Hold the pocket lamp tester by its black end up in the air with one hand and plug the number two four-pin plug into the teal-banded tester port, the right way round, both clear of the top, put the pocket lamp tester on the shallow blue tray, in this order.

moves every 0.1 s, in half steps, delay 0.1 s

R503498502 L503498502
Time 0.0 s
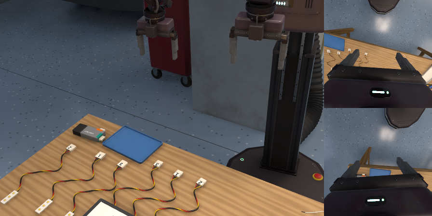C534 R487641536500600500591500459110e494550608 L553617467500600500591500460110e626529507

R496498495496502502500 L501500498501498503500
R485500483488504507500 L499504494504496505500
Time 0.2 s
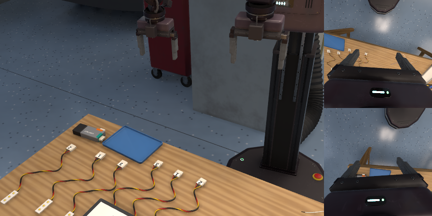C534 R486641536500600499591500459110e494550608 L553617467499600500592501460110e626529507

R466502461476506515500 L490508489510490511500
R445504438463510521500 L483512482514484516500
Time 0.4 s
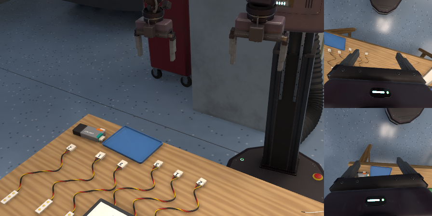C534 R482642532494599490590501457110e493553610 L552618465496600503593505463110e627530503

R432502425455514526500 L480516475516482520500
R426500419451516528500e487546520 L479518474516480522500
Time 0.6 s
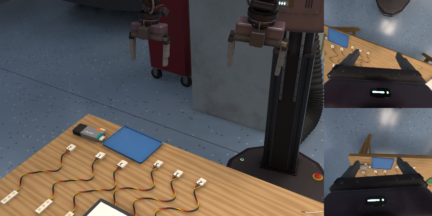C534 R474642524485596475588501452110e492558613 L549619463488599509594514470110e629533497

R424500418449516531500e489544514 L478518471516480522500
R424498418449516531500e486546507 L477516473516480522500
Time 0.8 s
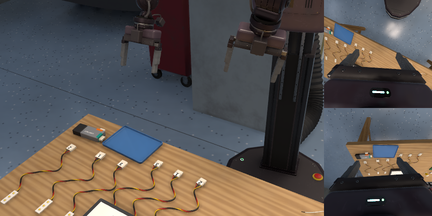C534 R466643514472587459584502446110e491562615 L546622459479597514595524479110e632538491

R427502429454520527500e479560496 L477516473518478524500
R431510444464528522460e473584487 L477514473518478524460
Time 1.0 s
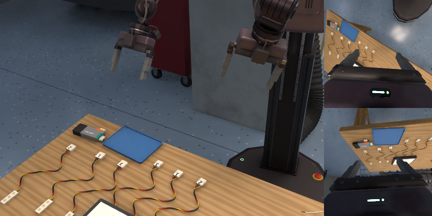C534 R457643506461575447580500440110e489568615 L543624456469593519594533489110e635542486

R445520464478534512460e471624482 L480514473516482520460
R457528489490540501460e481658478 L484512478512484518460
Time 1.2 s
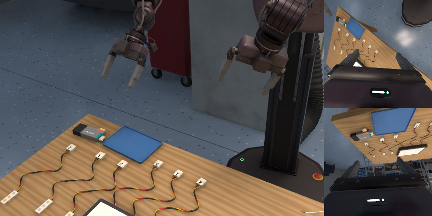C534 R451645501451568446572498431110e486580613 L541625453461589522592540498110e637547481

R466532502498540496500e493660467 L484510480512486518500
R466538504502546494500 L484510480514484519500
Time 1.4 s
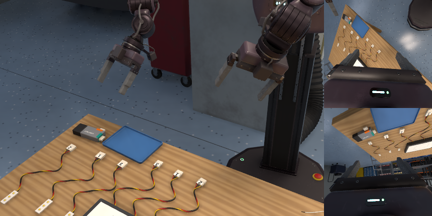C534 R446649501444569454561496421102e485596610 L538627451454586524589546505101e639551478

R463548502503554492464 L481512474516480520465
R462552499504558491500 L479514470516480522500
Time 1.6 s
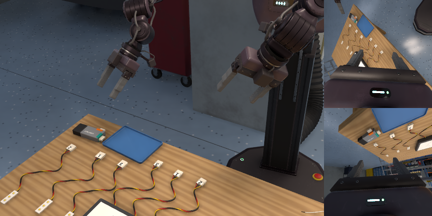C534 R442654502438571466543494410073e486612602 L536628448446580525584552515072e641556475

R462552499504560491500 L477516469516480522500
R464550501504560491500 L477514469516480522500
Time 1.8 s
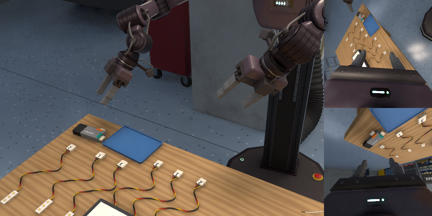C534 R437660501435574481522494403066e488621590 L533630444438574526578557525070e643562472

R465550503502558489500e537558395 L478512471518480524500
R466550504502558489500e542548406 L480510473518478524500
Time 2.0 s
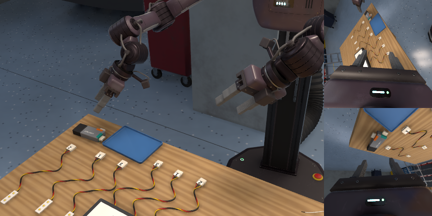C534 R432666501436577496500495400066e492627579 L530632440430566526571562535066e645568469

R470554507504560491500e529516414 L479510470516478522500
R472546506504556491500 L481510471515482521500
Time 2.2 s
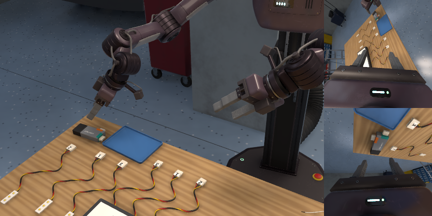C534 R429672501440580511477497403066e495630570 L527633437422559523562565544066e646575468

R473540504503550492500 L484512473514482519500
R482528502500536496500 L490506482510486514500
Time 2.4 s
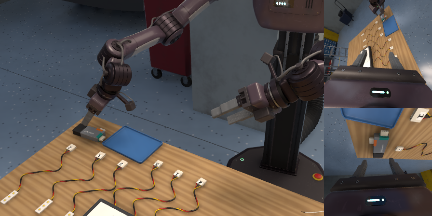C534 R425677501447581524458499409066e496627562 L525635433417552521554566552066e646580467

R492512505501518498500 L495502492506494509500
R498500506500508500500 L500498500502498504500
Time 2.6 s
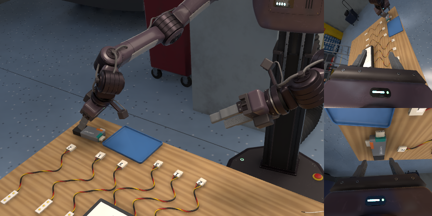C534 R424679501450582528451501413066e496625559 L524635432415548520551566555066e646583467

hold
hold
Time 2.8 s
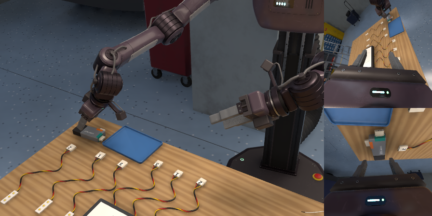C534 R424679502450582529450500413066e496624558 L524635432415548520550566556066e646583467

L504498500
hold
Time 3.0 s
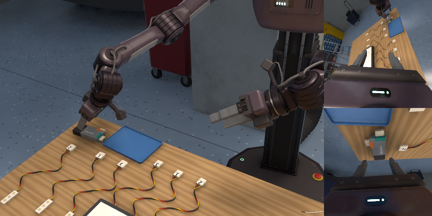C534 R424679501450582529450500413066e496624558 L524635432415548520550566556066e646583467

hold
R505496503
R508496505 L507496504
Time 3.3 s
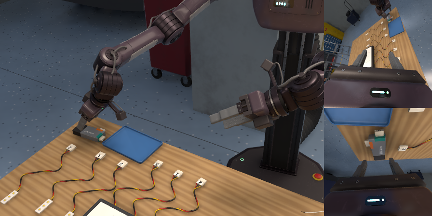C534 R424679501450582529450500413066e496625559 L524635432415548520550566556066e646583467

L507496504
hold
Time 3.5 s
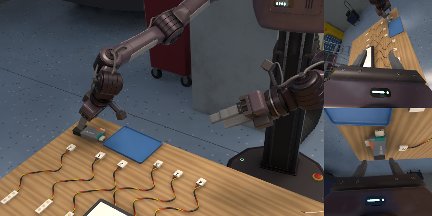C534 R424679502450582529450500413066e496625559 L525635432415548520550566556066e647583467

hold
R503508499
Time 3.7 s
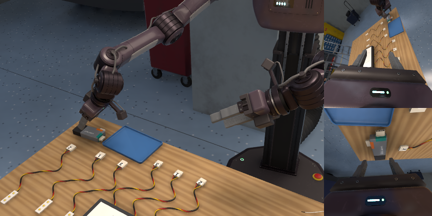C534 R424679502450582529450500413066e496625559 L525635432415548520550566556066e647583467

R501522498
R498538499
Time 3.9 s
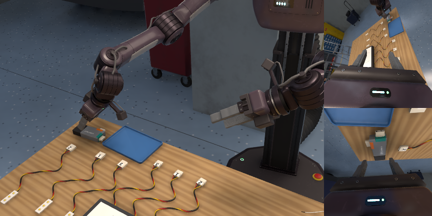C534 R424681501450582529450500413066e496625558 L525635432415548520550566556066e647583467

R499548497
R501536498
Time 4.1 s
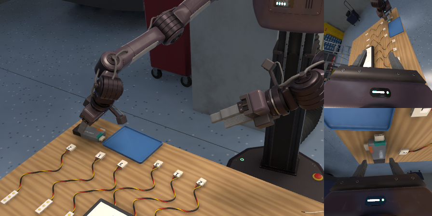C534 R423686501450582529450500413066e497624557 L525635432415548520550566556066e647583467

R500516500
R502504501498498499500
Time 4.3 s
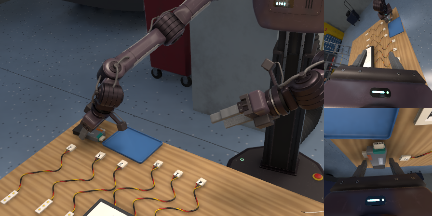C534 R423690500450582529450500413066e497624556 L525635432415548520550566556066e647583467

R505498503
hold
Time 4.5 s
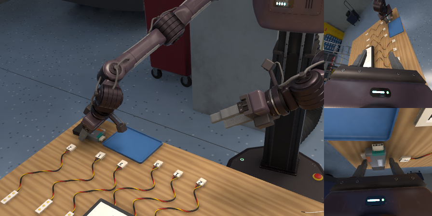C534 R423690500450582528451500413066e497624557 L525635432415548520550566556066e647583467

hold
R503496502500500500460
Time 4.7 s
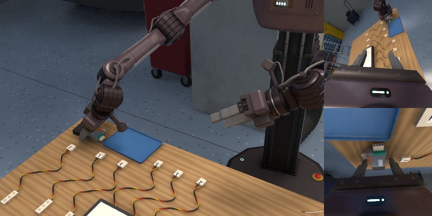C534 R423690501450582528451500413066e497624557 L525635432415548520550566556066e647583467

R503496502500500500460
R506496502499500502460
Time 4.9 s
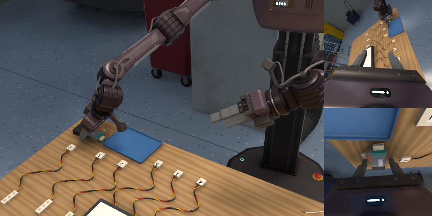C534 R423690501450582528451500413061e497624557 L525635432415548520550566556066e647583467

R505496503499500502460
R504496505500500500460
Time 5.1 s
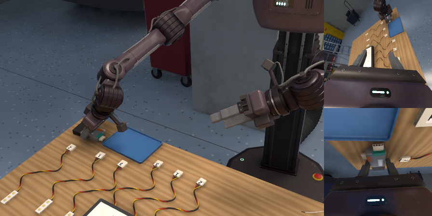C534 R423690500450582528451499413044e497625557 L525635432415548520550566556066e647583467

R505498503500500500490
R504496500500500500490
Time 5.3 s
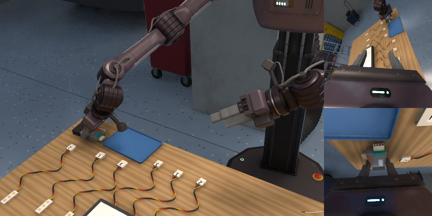C534 R423690501450582528451500413043e497625557 L525635432415548520550566556066e647583467

R504484500500500500490
R506470502
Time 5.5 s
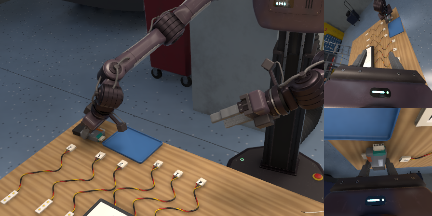C534 R423689500450582528451500413043e497624557 L525635432415548520550566556066e647583467

R509456501501496503500 L503498502
R512446496502490504500 L502498504
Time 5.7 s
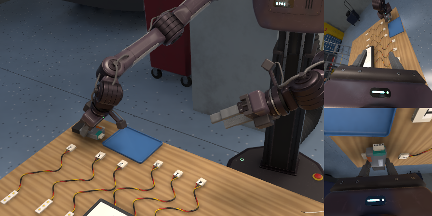C534 R423685500449582527452499412043e496625558 L525635432415548520550566556066e647583467

R521454485503476509500e494500513 L501502503
R530468472505462515500 L501506503
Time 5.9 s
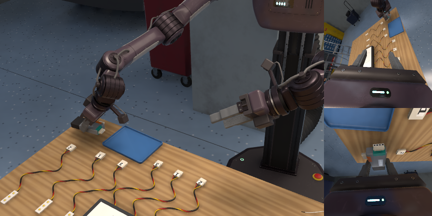C534 R425680498444580523460499408043e496625561 L524635432415548520550566556066e646583467

R538476463507452519500 L498506503
R543478459506446520500 L495506504
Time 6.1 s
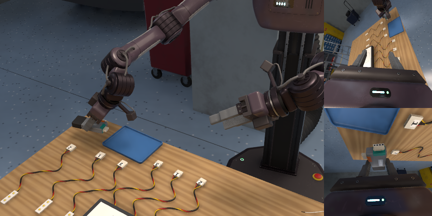C534 R429677494435575514477499403043e494626565 L524636432415548520550566556066e646583467

R546480458506444520500 L497506505
R546480458508446522500 L497506505
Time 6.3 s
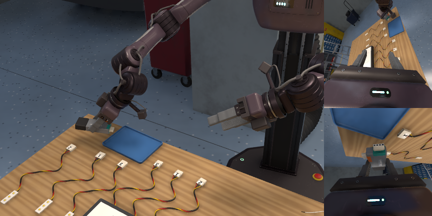C534 R433675489428569501499500400043e492625571 L523637433415548520550566556066e645584467

R547478457506446520500 L498506503
R550478456506444520500 L498508503
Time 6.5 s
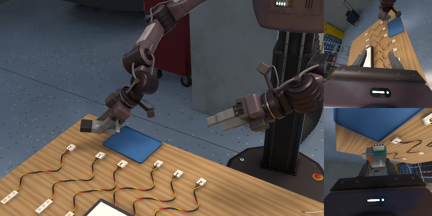C534 R438673484423563488519504402043e489621576 L522638433415548520550566556066e644585467

R550480456506444520500 L496508502
R549480458505444522500 L495506504
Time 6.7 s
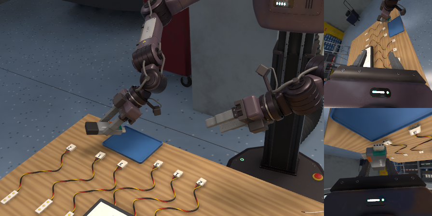C534 R444672479423558473539509408043e486615580 L521639433415548520550566556066e643585467

R550478456505444522500 L498506503
R551476457505444522500 L499506502
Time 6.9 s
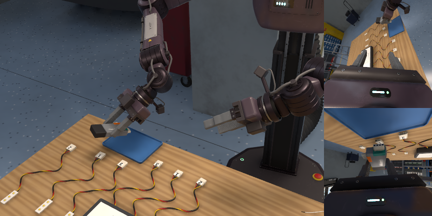C534 R449670474426552457557515419043e484610582 L521640433415548520550566556066e642586467

R553476455505444522500e491468506 L498508503
R554478456505444522500e494476501 L497508505
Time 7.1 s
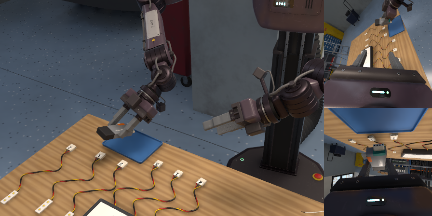C534 R455668470433548443571522433043e483606584 L520641433415548520550566555066e641587467

R554478456505446522500e497486498 L495508504
R556478458506446523500 L496506502
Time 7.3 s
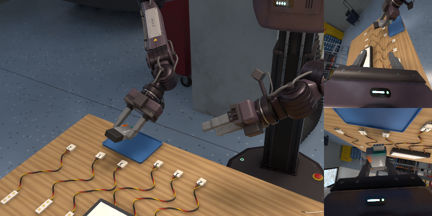C534 R461666465442544431581529450043e482604585 L519642434415548520550566555066e640587468

R556478458506444523500 L498506503
R558480459506444520500 L498506503
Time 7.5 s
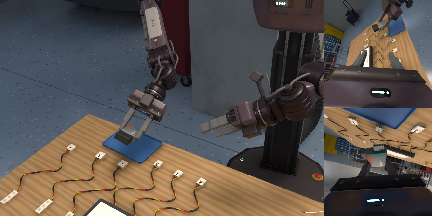C534 R467664460454541421587538469043e482603585 L518643434415548520550566556066e640588468

R558480461506444520500 L498508503
R560484462506444520500 L498506503
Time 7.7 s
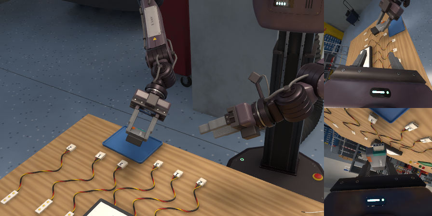C534 R473662455469540414588545489043e482602585 L518644434415548520550566556066e639589468

R560484462506446520500 L498506503
R559484464506446520500e500488471 L497508505
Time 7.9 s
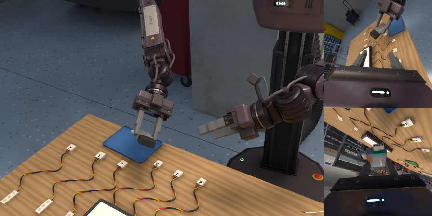C534 R479661451484540410585552509043e482601584 L517645434415548520550566556066e638589468

R559482467505444522500 L498508503
R558482469506444523500 L496506502
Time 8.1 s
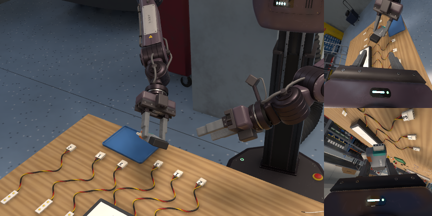C534 R486659447501542409576559527043e481599581 L516646434415548520550566556066e637590469

R557486470506448520500 L498506503
R551486473505454518500 L498506503
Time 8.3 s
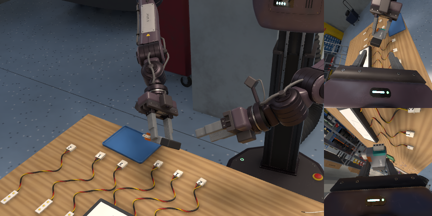C534 R492658443516544412564564543043e482598576 L515647434415548520550566555066e636591469

R538490482506466513500 L501502503
R524492489505480508500 L502500504
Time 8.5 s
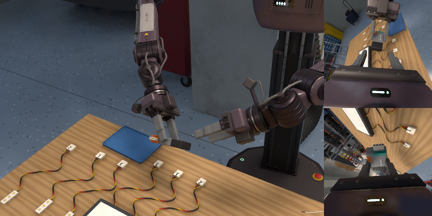C534 R496657441525547416553566553043e482597572 L515648434415548520550566556066e635591469

R513494499501490503500
L502498504
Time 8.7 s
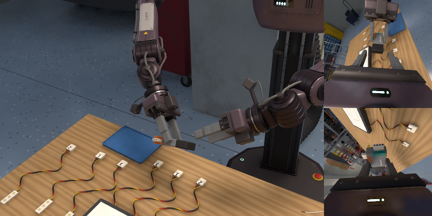C534 R497656440528548417550566556043e482597571 L515648434415548520550566556066e635591469

hold
hold
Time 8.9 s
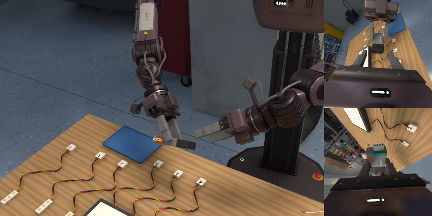C534 R497656441529548417550566556043e482597571 L515648434415548520550566555066e635591469

hold
hold
R503498499
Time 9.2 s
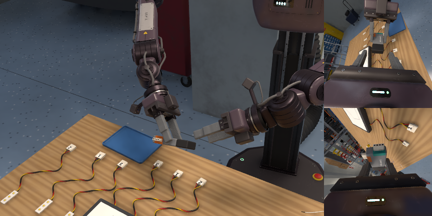C534 R497656440528548417550566556043e482597571 L515648434415548520550566556066e635591469

R503498499
hold
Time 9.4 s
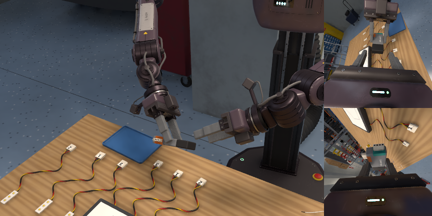C534 R497657440528548417550566556043e482597571 L515648434415548520550566556066e635591469

hold
L495502504
L484508506
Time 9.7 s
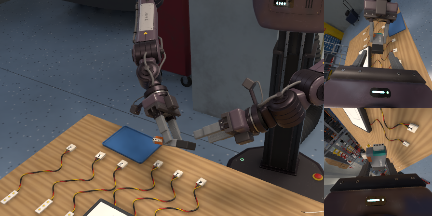C534 R497657440528548417550566556043e482597571 L515648434415548520550566556066e634592470

L469518511
R502498501 L460522510
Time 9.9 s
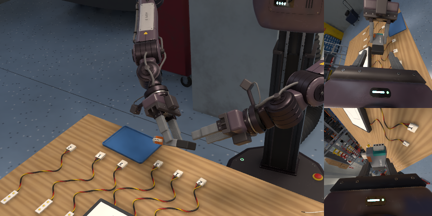C534 R497656440528548417550566556043e482597571 L512650435415548520550566556066e630594471

L462522511
L473514509
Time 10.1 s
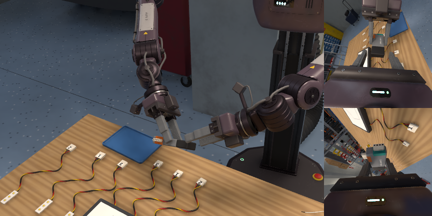C534 R497657440528548417550566556043e482597571 L506653436415548520550566555066e623597475

L488506507
hold
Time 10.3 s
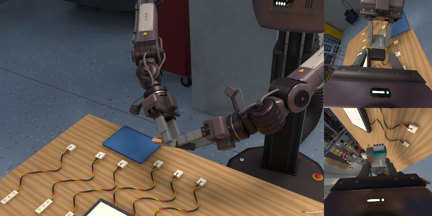C534 R497657440528548417550566556043e482597571 L503654437415548520551566555066e620599477

hold
L507496504497500501460
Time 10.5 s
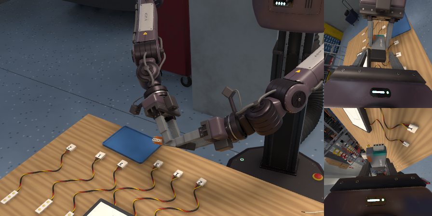C534 R497657440528548417550566556043e482597571 L503654436415548520550566556066e620599477

L504498505498500499460
L503498502500500500460
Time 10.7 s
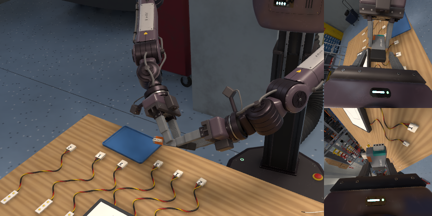C534 R497657440528548417550566556043e482597571 L503654436415548520550567555066e621598477

L504498505
hold
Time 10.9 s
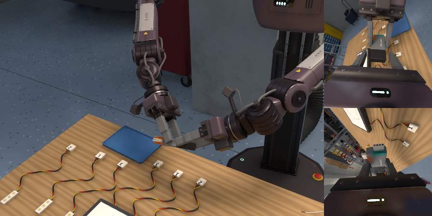C534 R497657440528548417550566556043e482597571 L503655436415548520551566555058e620599477

L507496504500498500460
L506496502500498500490
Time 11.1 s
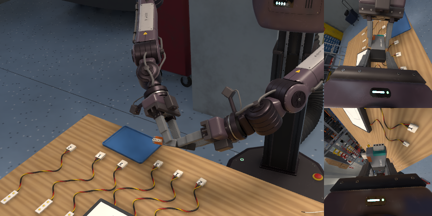C534 R497657440529548417550566556043e482597571 L503655437415548520550566555044e621598476

L505496503500500500490
L505498503500500500490
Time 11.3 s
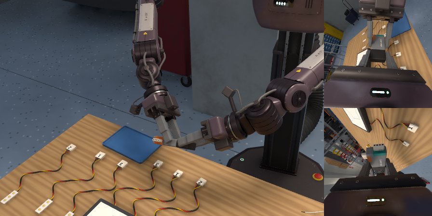C534 R497656440529548417550566556043e483597571 L503654437415548520550566555044e620598477

hold
hold
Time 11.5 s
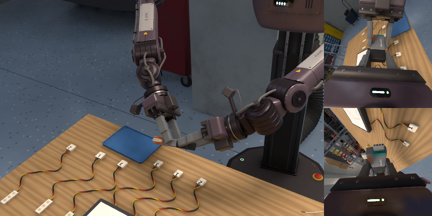C534 R497657440529548417550566556043e482597571 L503655437415548520551566555044e620599477

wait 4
L505496503
L507496504
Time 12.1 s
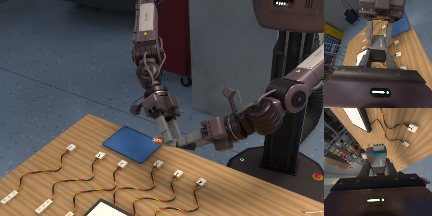C534 R497657440529548417550566556043e483597571 L503655437415548520551566555044e620599477

hold
L507496504
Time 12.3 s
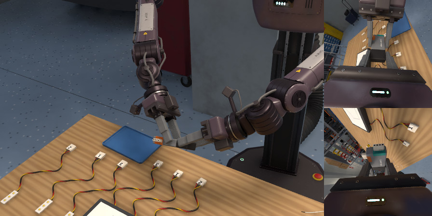C534 R497656440529548417550566556043e482597571 L503655437415548520550566555044e621598476

R502498501501502503500
hold
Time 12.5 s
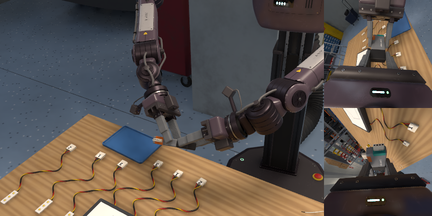C534 R497656440529548417550566556043e482597571 L503654437415548520550567555044e621598476

R501500503499500502515
hold
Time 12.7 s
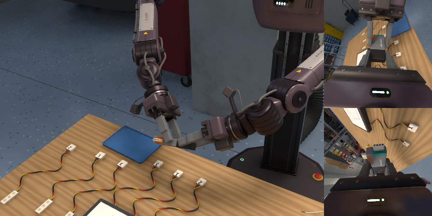C534 R497657440529548417550566555043e482597571 L503655437415548519550567555044e621598476

R503498502
R504498500502502501500
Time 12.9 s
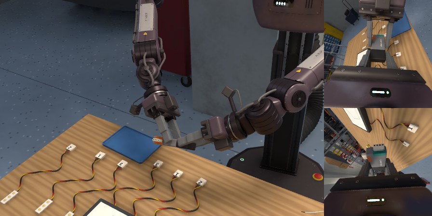C534 R497657440529548417550567555058e482597571 L503655437415549520550566555044e621598476

R503496502
R501490513
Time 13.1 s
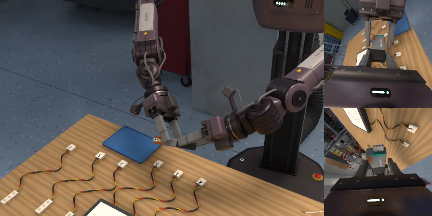C534 R497657440528548417550566556058e482597571 L503654437415549520551566555044e621598476

R495484526
R486476541499498502500 L503496507
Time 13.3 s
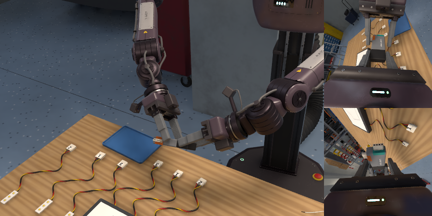C534 R496655443528548417550566555058e482596574 L503655436415549520551566555044e621598476

R477476550501496506486 L502498511502496501500
R461492546505490518500 L498502518503490502500
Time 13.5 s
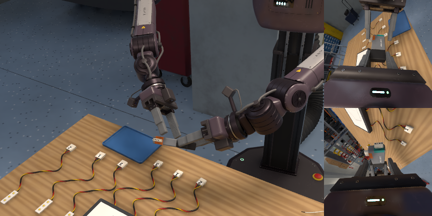C534 R493653448528549418548567556058e481594579 L503655437415548519550566556044e622598476

R445510538509482530500e498476499 L494506525508484503500
R425526535513476539500e499474480 L488512533511478502500
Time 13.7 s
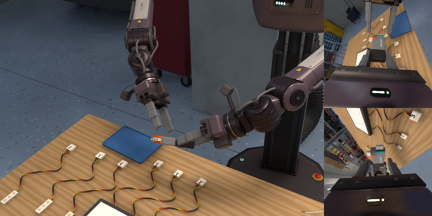C534 R487654453528555421537570561044e481592580 L502655440413547515546565561044e624598475

R411532538516472546500 L483514537512474503500
R407534540516470549500 L480514542511472505500
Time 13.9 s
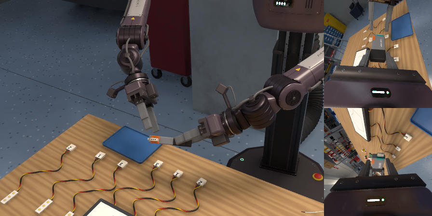C534 R477658456525564427518571568044e481589578 L500657444412546508539562568044e626599474

R406534542516470549500 L482512543511472505500
R406534542516470549500 L485512542514472504500
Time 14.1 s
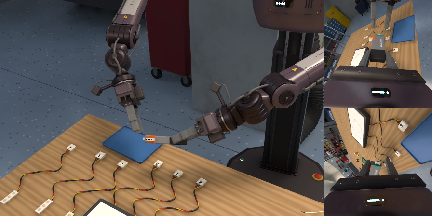C534 R466662461521572434496568573044e481587575 L497659448410544501530560574044e628601473

R405532541516470549500 L486514541514472504500
R403530540515470550500 L483514541511474505500
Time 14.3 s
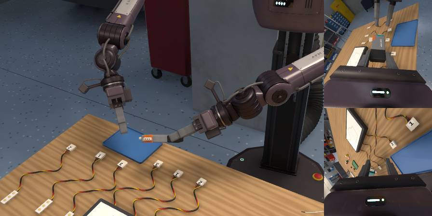C534 R455666465514579441476561576044e482585571 L495661453410543493521556580044e628604474

R403530540515470550500 L483514541511474505500
R403530540515470550500 L483514541512472503500
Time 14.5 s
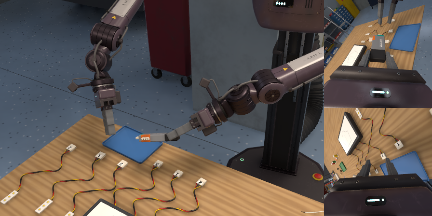C534 R444669470505584447456550575044e483584568 L493663457411543486512552584044e627607475

R403530540517470551500e514520457 L483514541512472503500
R402530541517472551500e509532460 L485514542512472503500
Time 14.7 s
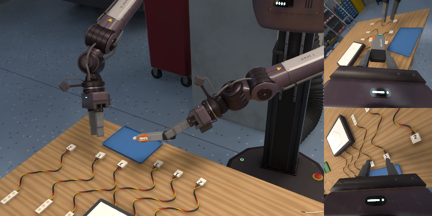C534 R433673474495588452439535571044e484585564 L490665461412543478502548588044e625610477

R406528539516472549500e515534462 L485514542512474503500
R415524536512474544500e510536466 L486512536511476505500
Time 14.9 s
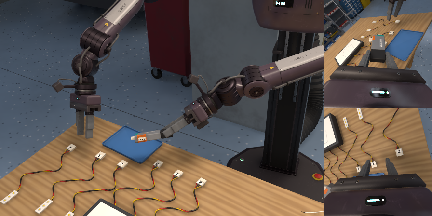C534 R422676478484589456427519565044e485588561 L488667466414543471492544590044e622613480

R429518528509478537500e513538473 L490510530509480504500
R458512518508486524500e512530477 L497506519505488503500
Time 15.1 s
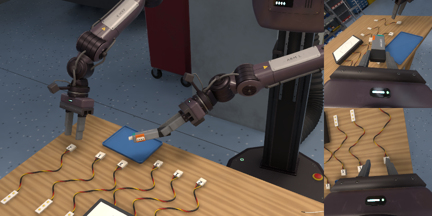C534 R413679481475587458419505559044e485592559 L487668469416543466484540590044e619616483

R485504509504494512500e509522479 L501500510502494501500
L502496501
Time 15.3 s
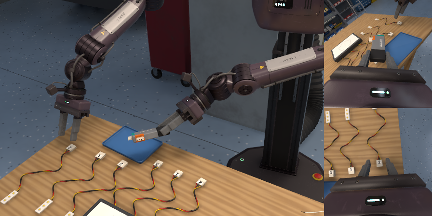C534 R410680482472587459417500556044e486593558 L486669470417543464482539590044e619617483

R504496505
hold
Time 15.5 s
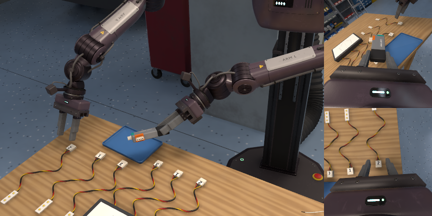C534 R410680482472587459418500557044e486593558 L486669470417543464482539590044e618616484

hold
hold
hold
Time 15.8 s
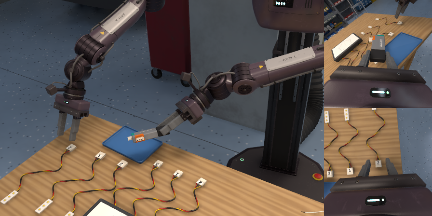C534 R410680482472587459418500557044e486593558 L486669470417543464482539590044e618616484

R508496505
L503496499
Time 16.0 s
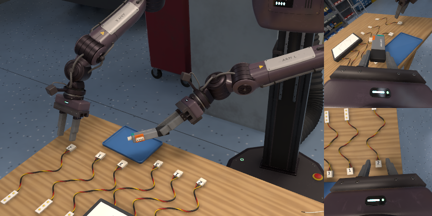C534 R410680482472587459418500557044e486593558 L486669470417543464482539590044e618616484

R506494506499500502500
hold
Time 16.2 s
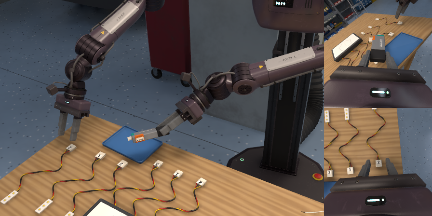C534 R410680482472587459418500557044e485593559 L486669470417543464482539590044e618616484

L503498502
hold
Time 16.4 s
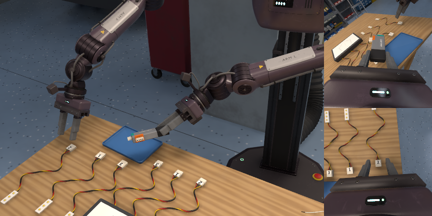C534 R410680482471586459418500557044e485593560 L486669470417543464482539590044e618616484

R506502502
R505510503
R505522503
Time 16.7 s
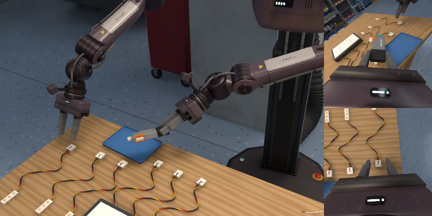C534 R410680482471586459418500557044e486594559 L486669470417543464482539590044e618616484

R505538503
R504544500500500500500
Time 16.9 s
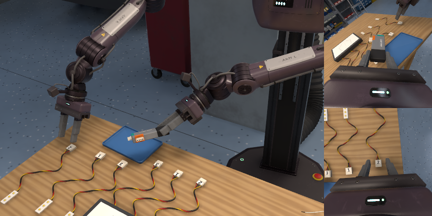C534 R410684482471586459418500557044e487597557 L486669470417543464482539590044e618616484

R504534500
R506520502500500500500
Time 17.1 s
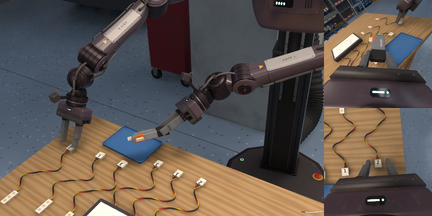C534 R410689482472587459418500557044e489601554 L486669470417543464482539590044e618616484

hold
R508496505
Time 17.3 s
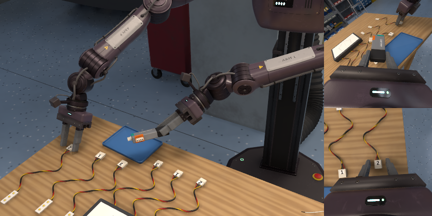C534 R410691482472587459418500557044e490603553 L486669470417543464482539590044e618616484

hold
hold
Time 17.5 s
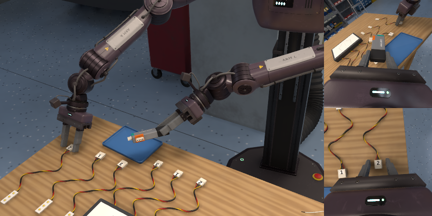C534 R410691482472587459418500557044e490603553 L486669470417543464482539590044e618616484

hold
hold
R508494505
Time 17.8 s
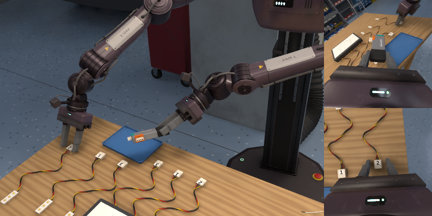C534 R410691482472587459418500557044e490603553 L486669470417543464482539590044e618616484

R508494505
hold
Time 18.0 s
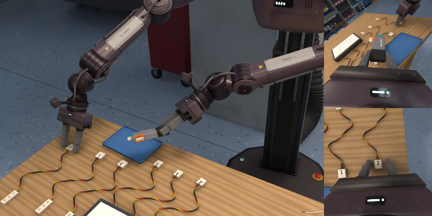C534 R410691482472587459418500557044e490602553 L486669470417543464482539590044e618616484

hold
R507494504500500500460
R507494504500500500460
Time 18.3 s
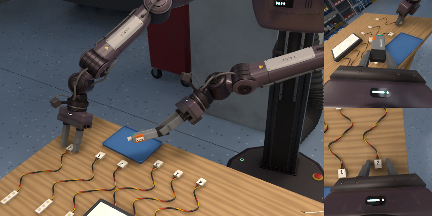C534 R410691482472587459418500557044e490602553 L486669470417543464482539590044e618616484

R508496505500500500460
R508496505500500500460
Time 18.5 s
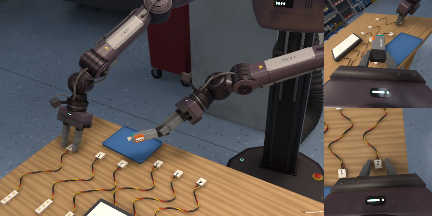C534 R410691482472587459418500557026e490602553 L486669470417543464482539590044e618616484

hold
hold
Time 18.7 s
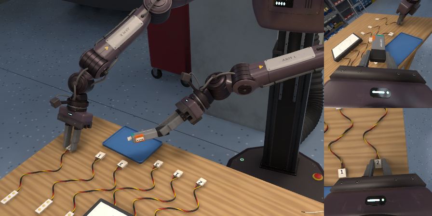C534 R410691482472587459418500557023e490602553 L486669470417543464482539590044e618616484

R507488504
R508472503
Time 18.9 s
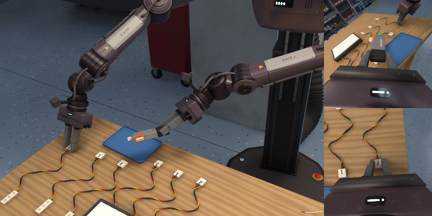C534 R410691482472587459418500557023e489602553 L486669470417543464482539590044e618616484

R513462501498504499500
R528462497495512497500
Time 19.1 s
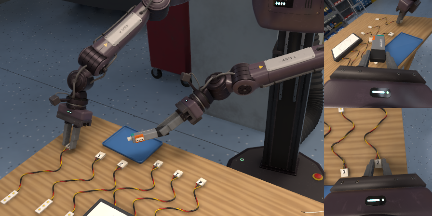C534 R411687481472587459418501558023e487598556 L486669470417543464482539590044e618616484

R546466487493520493500
R565470477489530488500
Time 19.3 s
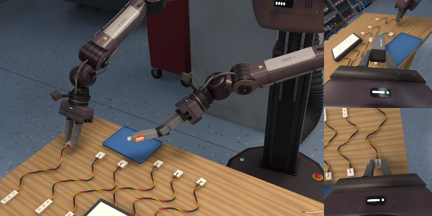C534 R415683480471586458423505563023e485594561 L486669470417543464482539590044e618616484

R577472469485536486500
R581472467484540485500
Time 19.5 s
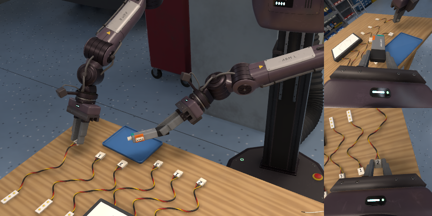C534 R423680476470585458433512573023e483592565 L486669470417543464482539590044e618616484

R581472467484540485500
R581472467483540486500
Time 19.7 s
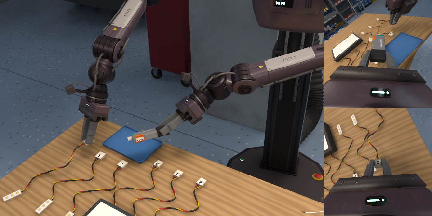C534 R432678472468584457446521582023e483591568 L486669470417543464482539590044e618616484

R580472468483540486500
R580472468484538485500
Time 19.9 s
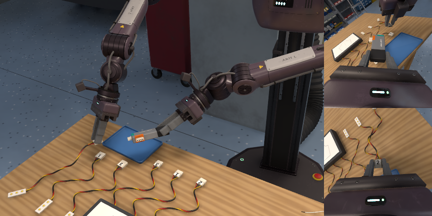C534 R441675469465583457460529587023e482591568 L486669470417543464482539590044e618616484

R571476472485534486500e505500482
R555484481489526491500e505498482
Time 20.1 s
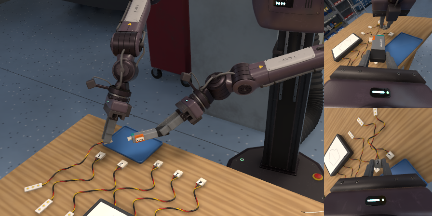C534 R448672465464583457474536590023e483591567 L486669470417543464482539590044e618616484

R541488491494516494500e504498486 Le497508505
R531494501
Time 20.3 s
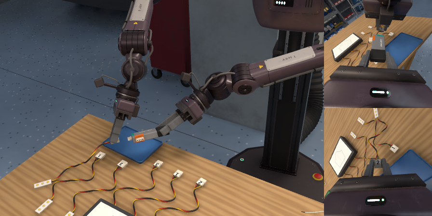C534 R453671464463582457481539590023e483591566 L486669470417543464482539590044e618617484

R521496504
R514496504
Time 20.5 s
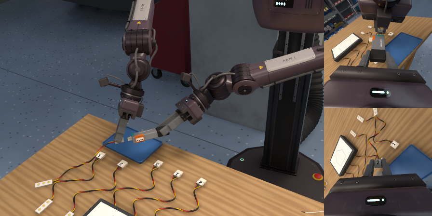C534 R455671464463583457482539590023e483591567 L486669470417543464482539590044e618617484

R511498502
hold
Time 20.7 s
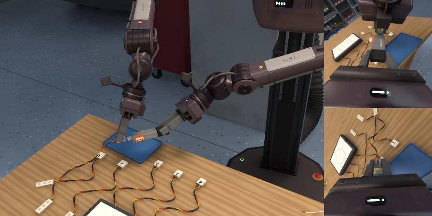C534 R456671465463583457482539590023e483591567 L486669470417543464482539590044e618617484

hold
hold
hold
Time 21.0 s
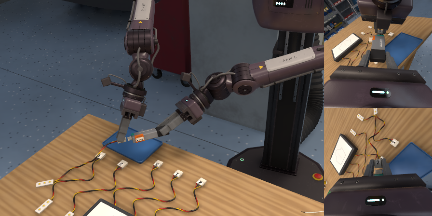C534 R456671464463583457482539590023e483591567 L486669470417543464482539590044e618617484

hold
R499498502
R497498501
hold
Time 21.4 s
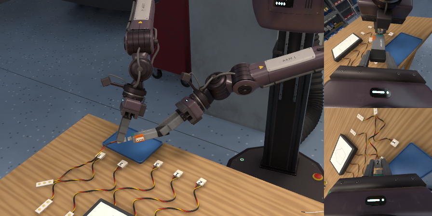C534 R455671464463583457482539590023e483591567 L486669470417543464482539590044e618617484

hold
hold
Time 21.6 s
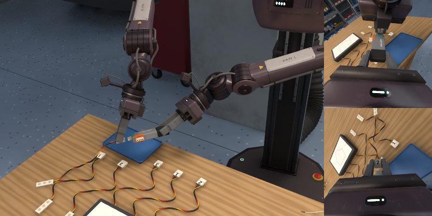C534 R455671464463583457482539590023e483591567 L486669470417543464482539590044e618617484

R506496502499500502500
R509498501
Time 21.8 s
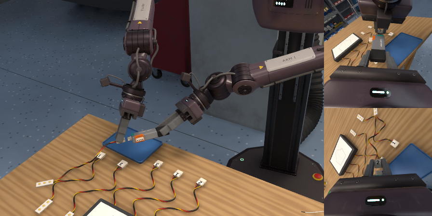C534 R456671464463582457481539590023e483591567 L486669470417543464482539590044e618617484

R511498502
R512498503497500501500
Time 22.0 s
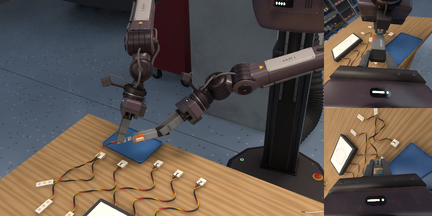C534 R456671464463582457481539590023e483591567 L486669470417543464482539590044e618617484

R511498505
R511498505
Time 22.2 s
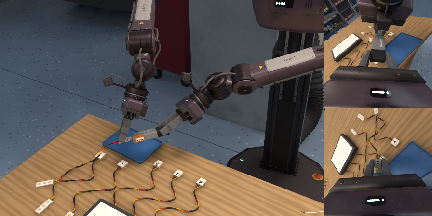C534 R457671465463582456481540590023e483591568 L486669470417543464482539590044e618617484

R511496502
R511496502
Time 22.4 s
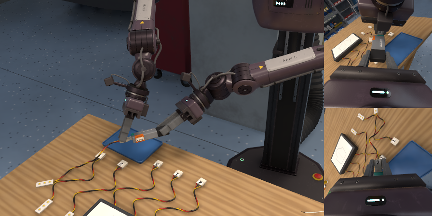C534 R458671465463581456481540590023e483591568 L486669470417543464482539590044e619617484

hold
R509498501
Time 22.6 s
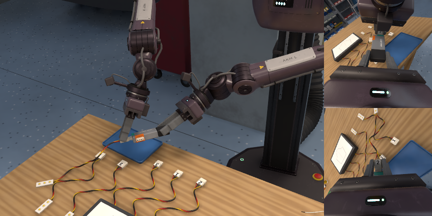C534 R458671465462581456481540590023e483591568 L486669470417543464482539590044e619617484

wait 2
R512496503
R517496504
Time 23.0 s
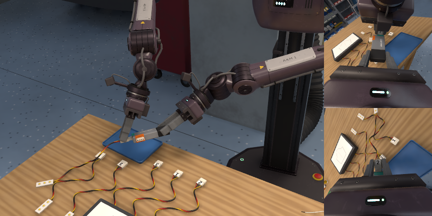C534 R458671465462581456481540590023e483591568 L486669470417543464482539590044e619617484

R521496504
R526496505
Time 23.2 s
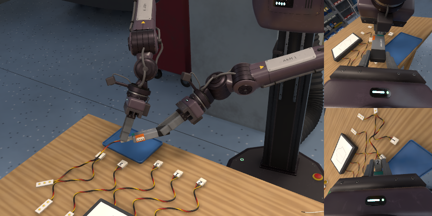C534 R459671465462581456482540590023e483591568 L487669470417543464482539590044e619617484

R533496504501498498500
R534496506
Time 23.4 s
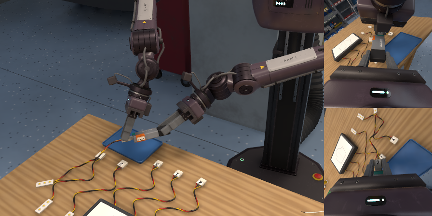C534 R459671466461581456482540590023e482591568 L487669470417543465482540590044e620617483

R534496503
R532496502
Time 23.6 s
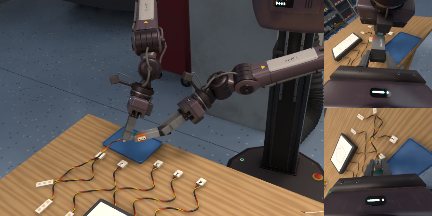C534 R460671466460580457482540590023e482591568 L488669470417544465482540590044e620617483

hold
R523498501
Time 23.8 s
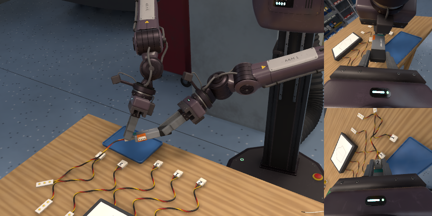C534 R461671466460581456482540590023e482591569 L488669470417544465482539590044e620617483

R519498500
R513498499
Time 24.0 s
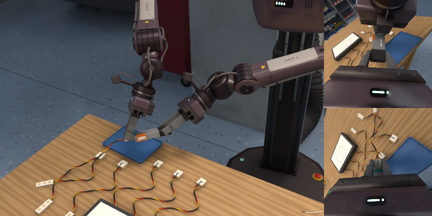C534 R461671466460581456482540590023e482591568 L488669470417544465482540590044e620617483

R504498498
R495498497
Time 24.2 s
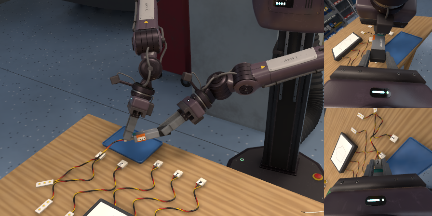C534 R460671465461581456482540590023e483591568 L487669470418544464482539590044e619617484

R494498498
R496498500
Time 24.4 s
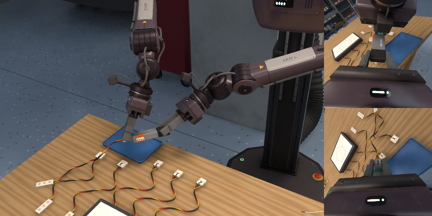C534 R460671465463582456481540590023e483591568 L486669470418544464482539590044e618617484

hold
hold
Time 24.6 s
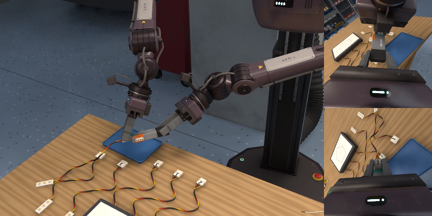C534 R459671465463582456481540590023e483591568 L486669470418544464481539590044e618617484

R500498500500500500511
hold
hold
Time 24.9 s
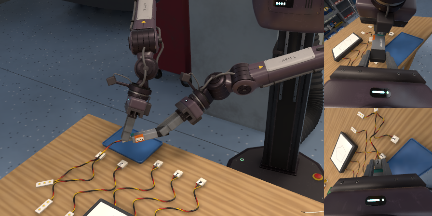C534 R459671465463582456481540590023e483591568 L486669469418544464481539590044e618617484

hold
R499498502
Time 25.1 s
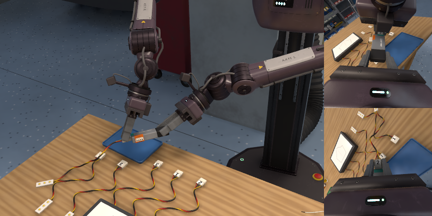C534 R459671465463582456481540590034e483591568 L486669470417543464482539590044e618617484

hold
hold
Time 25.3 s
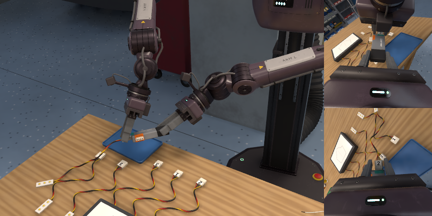C534 R459671465463582456481540590034e483591568 L486669470417543464482539590044e618617484

R503488507
R504476512499500502532
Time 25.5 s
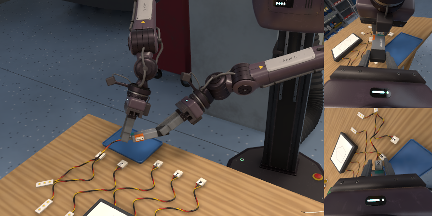C534 R459670465463582456481540590034e482591569 L486669470417543464482539590044e618617484

R508462517500500500500
R515456521500498496500
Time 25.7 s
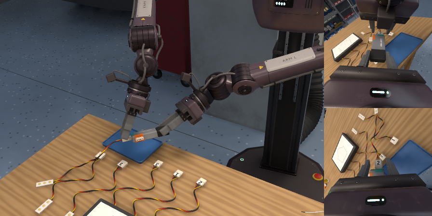C534 R459667467463582456481540590062e482590571 L486669470417543464482539590044e618617484

R531466518501494487500
R548482514504492479500
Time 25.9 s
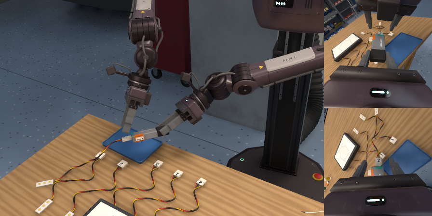C534 R462663469468584456481540590066e481589574 L486669470417543464482539590044e618617484

R563488512506488473500
R571490512508486469500
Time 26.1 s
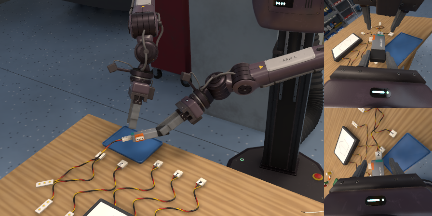C534 R469662470478587456481540590066e481588575 L486669470417543464482539590044e618617484

R560490510506488473500e501492491
R545492508504492479500
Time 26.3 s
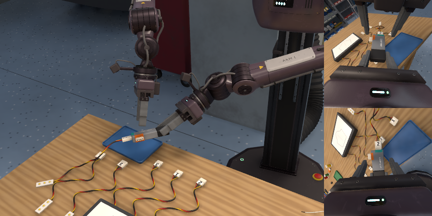C534 R476661471490590458482540590066e481587575 L486669470417543464482539590044e618617484

R525494506502496489500
R511498502
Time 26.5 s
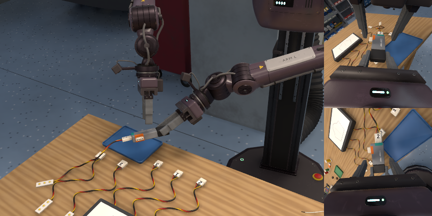C534 R478660472495591458482540590066e481587575 L486669470417543464482539590044e618617484

hold
hold
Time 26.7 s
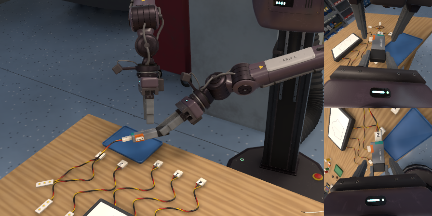C534 R478661472495591458482540590066e481587575 L486669470417543464482539590044e618617484

hold
R503506499
R502518494
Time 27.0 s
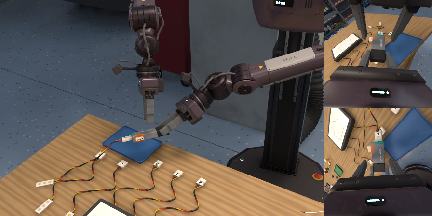C534 R478661472495591458482540590066e481587574 L486669470417543464482539590044e618617484

R500532488
R499542483502500501460
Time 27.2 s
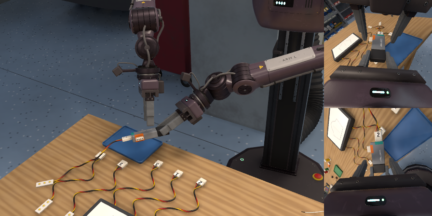C534 R478664471495591458482540590066e482588573 L486669470417543464482539590044e618617484

R500534486502500501460
R501520491500500500460
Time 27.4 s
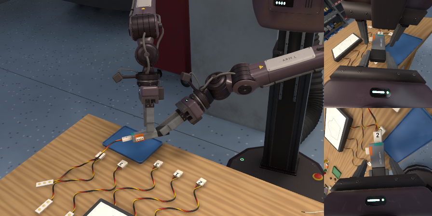C534 R478669468495591459482539590066e482590570 L486669470417543464482539590044e618617484

R504506498
R503500502499500502460
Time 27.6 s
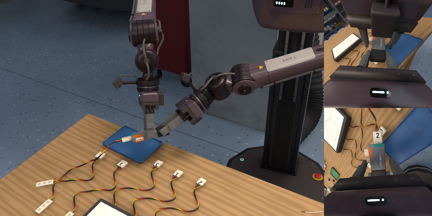C534 R478671467495591459482539590055e482590569 L486669470417543464482539590044e618617484

R503498502499500502460
R502498501500500500490
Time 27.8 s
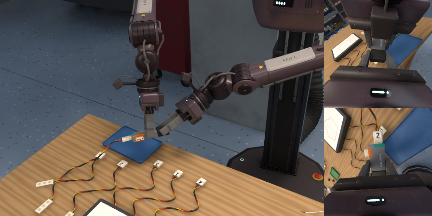C534 R478671468495591459482540590044e482590569 L486669470417543464482539590044e618617484

R502498501500500500490
R502498501500500500490
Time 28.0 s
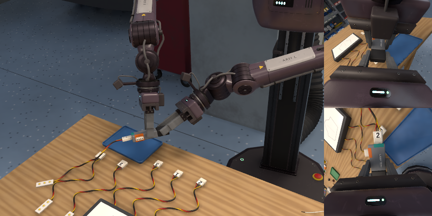C534 R478671468495591459482539590043e482590569 L486669470417543464482539590044e618617484

hold
hold
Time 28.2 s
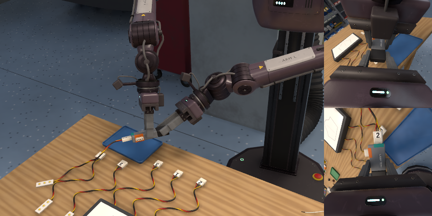C534 R478671467495591459482540590043e482590569 L486669470417543464482539590044e618617484

hold
hold
hold
L504496500499500502514
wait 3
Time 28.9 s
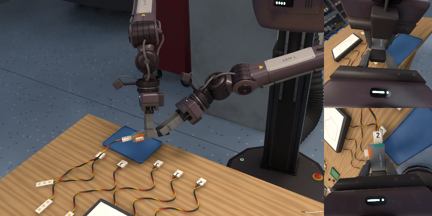C534 R478671467495591459482540590043e482590569 L486669470417543464482540590044e618617484

hold
R504496500 L503498502
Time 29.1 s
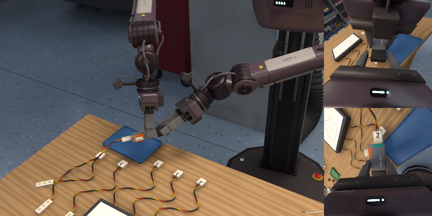C534 R478671468495591459482539590043e482591569 L486669470417543464482540590058e618617484

L508494505
L518488509
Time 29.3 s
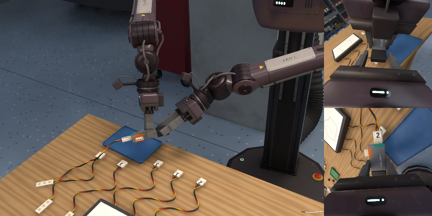C534 R478671468495591459482539590043e482590569 L487668470417543464482540590058e619617484

L535476513
L551462521
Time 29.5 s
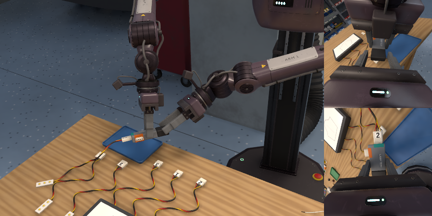C534 R478671468495591459482539590043e482590569 L490666471417543464482540590058e622616481

R500500504503504502500 L564452527500500500522
R491508513508510503500 L569448530
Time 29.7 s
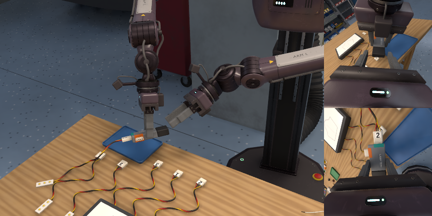C534 R477671468494592460483538591043e482590569 L496661474417543464482540590058e629615477

R479520529519518503500 L561454527
R462534544531528503500 L546464520
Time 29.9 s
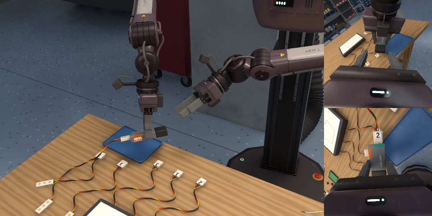C534 R475673471491594467488532594043e483591566 L503656477417543464481540590076e635613474

R453542551537534505500 L529478514
R453544555539536506500 L513490506
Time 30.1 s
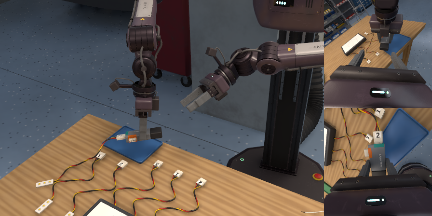C534 R470678476486597482501518598043e485591560 L507653479417543464482540590080e637612473

R462536547533530507500
R477528533523520505500
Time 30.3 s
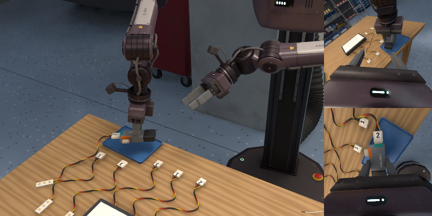C534 R465683481483598497512506599043e488593554 L507653479417543464482540590080e638612473

R491522518512510503500
R499522509
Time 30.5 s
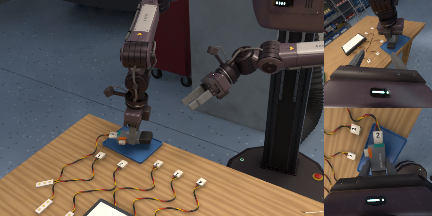C534 R463686483482598503517501599043e490594550 L507653479417543464482540590080e638612473

R502522504
R503516502
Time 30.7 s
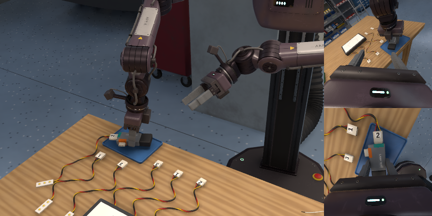C534 R463689484482598503517500599043e490595550 L507653479417543464482540590080e638612473

R504510500
hold
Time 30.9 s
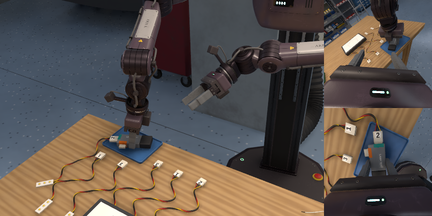C534 R463690483482598503517500599043e490596549 L507653479417543464482540590080e638612473

hold
hold
hold
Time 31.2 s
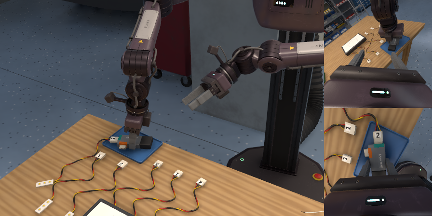C534 R463690483482598503517500599043e490596549 L507653479417543464482540590080e638612473

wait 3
R502498501500502500512
hold
hold
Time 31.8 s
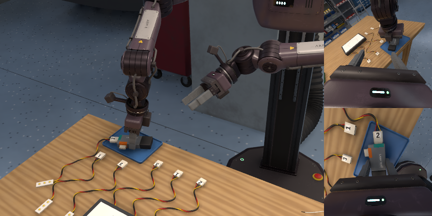C534 R463690483482598503517500598043e491596549 L507653479417543464482540590080e638612473

hold
hold
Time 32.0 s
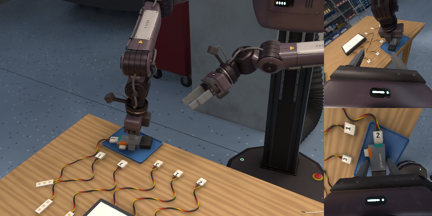C534 R463690483482598503517500598055e491596549 L507653479417543464482540590080e638612473

hold
R503488502
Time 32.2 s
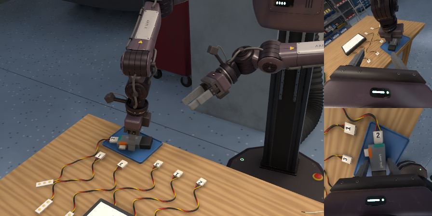C534 R463690483482598503517500598055e491596549 L507653479417543464482540590080e638612473

R505472503
R506450502500500500525e498474499
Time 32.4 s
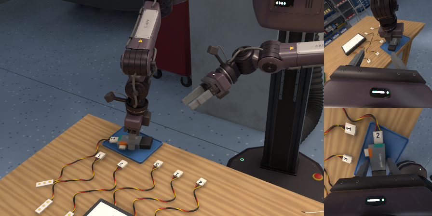C534 R463688483482598503517500598055e490595550 L507653479417543464482540590080e638612473

R508430503e497462498
R511420502e499452502
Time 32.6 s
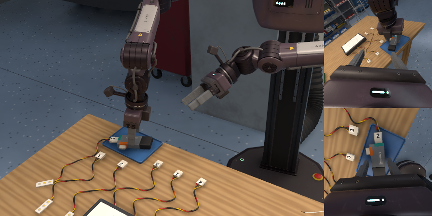C534 R464680483482598503517500598055e489590551 L507653479417543464482540590080e638612473

R514422500e503450495
R512440500e507460490
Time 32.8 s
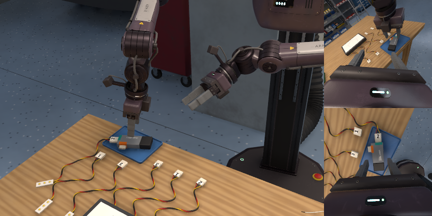C534 R465672483482598503517500598062e489585552 L507653479417543464482540590080e638612473

R506468502e508476488
R503490502e507490490
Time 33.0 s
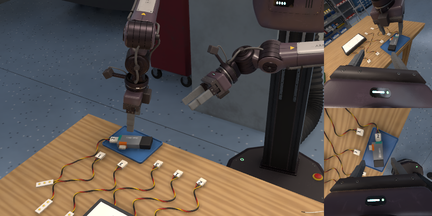C534 R465668483482598503517500598080e489581551 L507653479417543464482540590080e638612473

hold
hold
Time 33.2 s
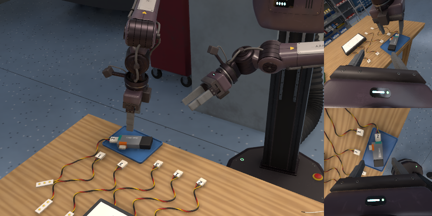C534 R465668483482598503517500598080e489581551 L507653479417543464482540590080e638612473

hold
L503498502
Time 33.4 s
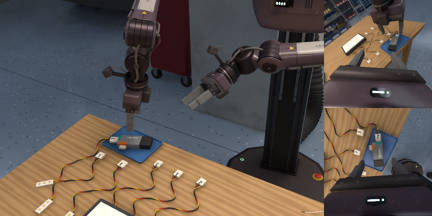C534 R465668483482598503517500598080e489581551 L507653479417543464482540590080e638612473

hold
hold
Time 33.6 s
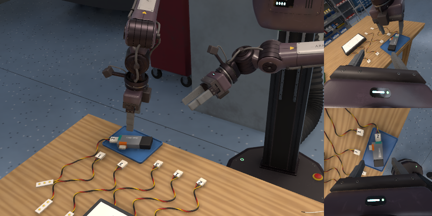C534 R465668483482598503517500598080e489581551 L507653479417543464482540590080e638612473

hold
hold
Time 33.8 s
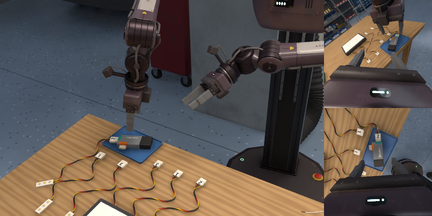C534 R465668483482598503517500598080e489581551 L507653479417543464482540590080e638612473

hold
hold
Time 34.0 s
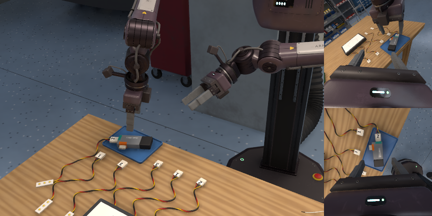C534 R465668483482598503517500598080e489581551 L507653479417543464482540590080e638612473

done
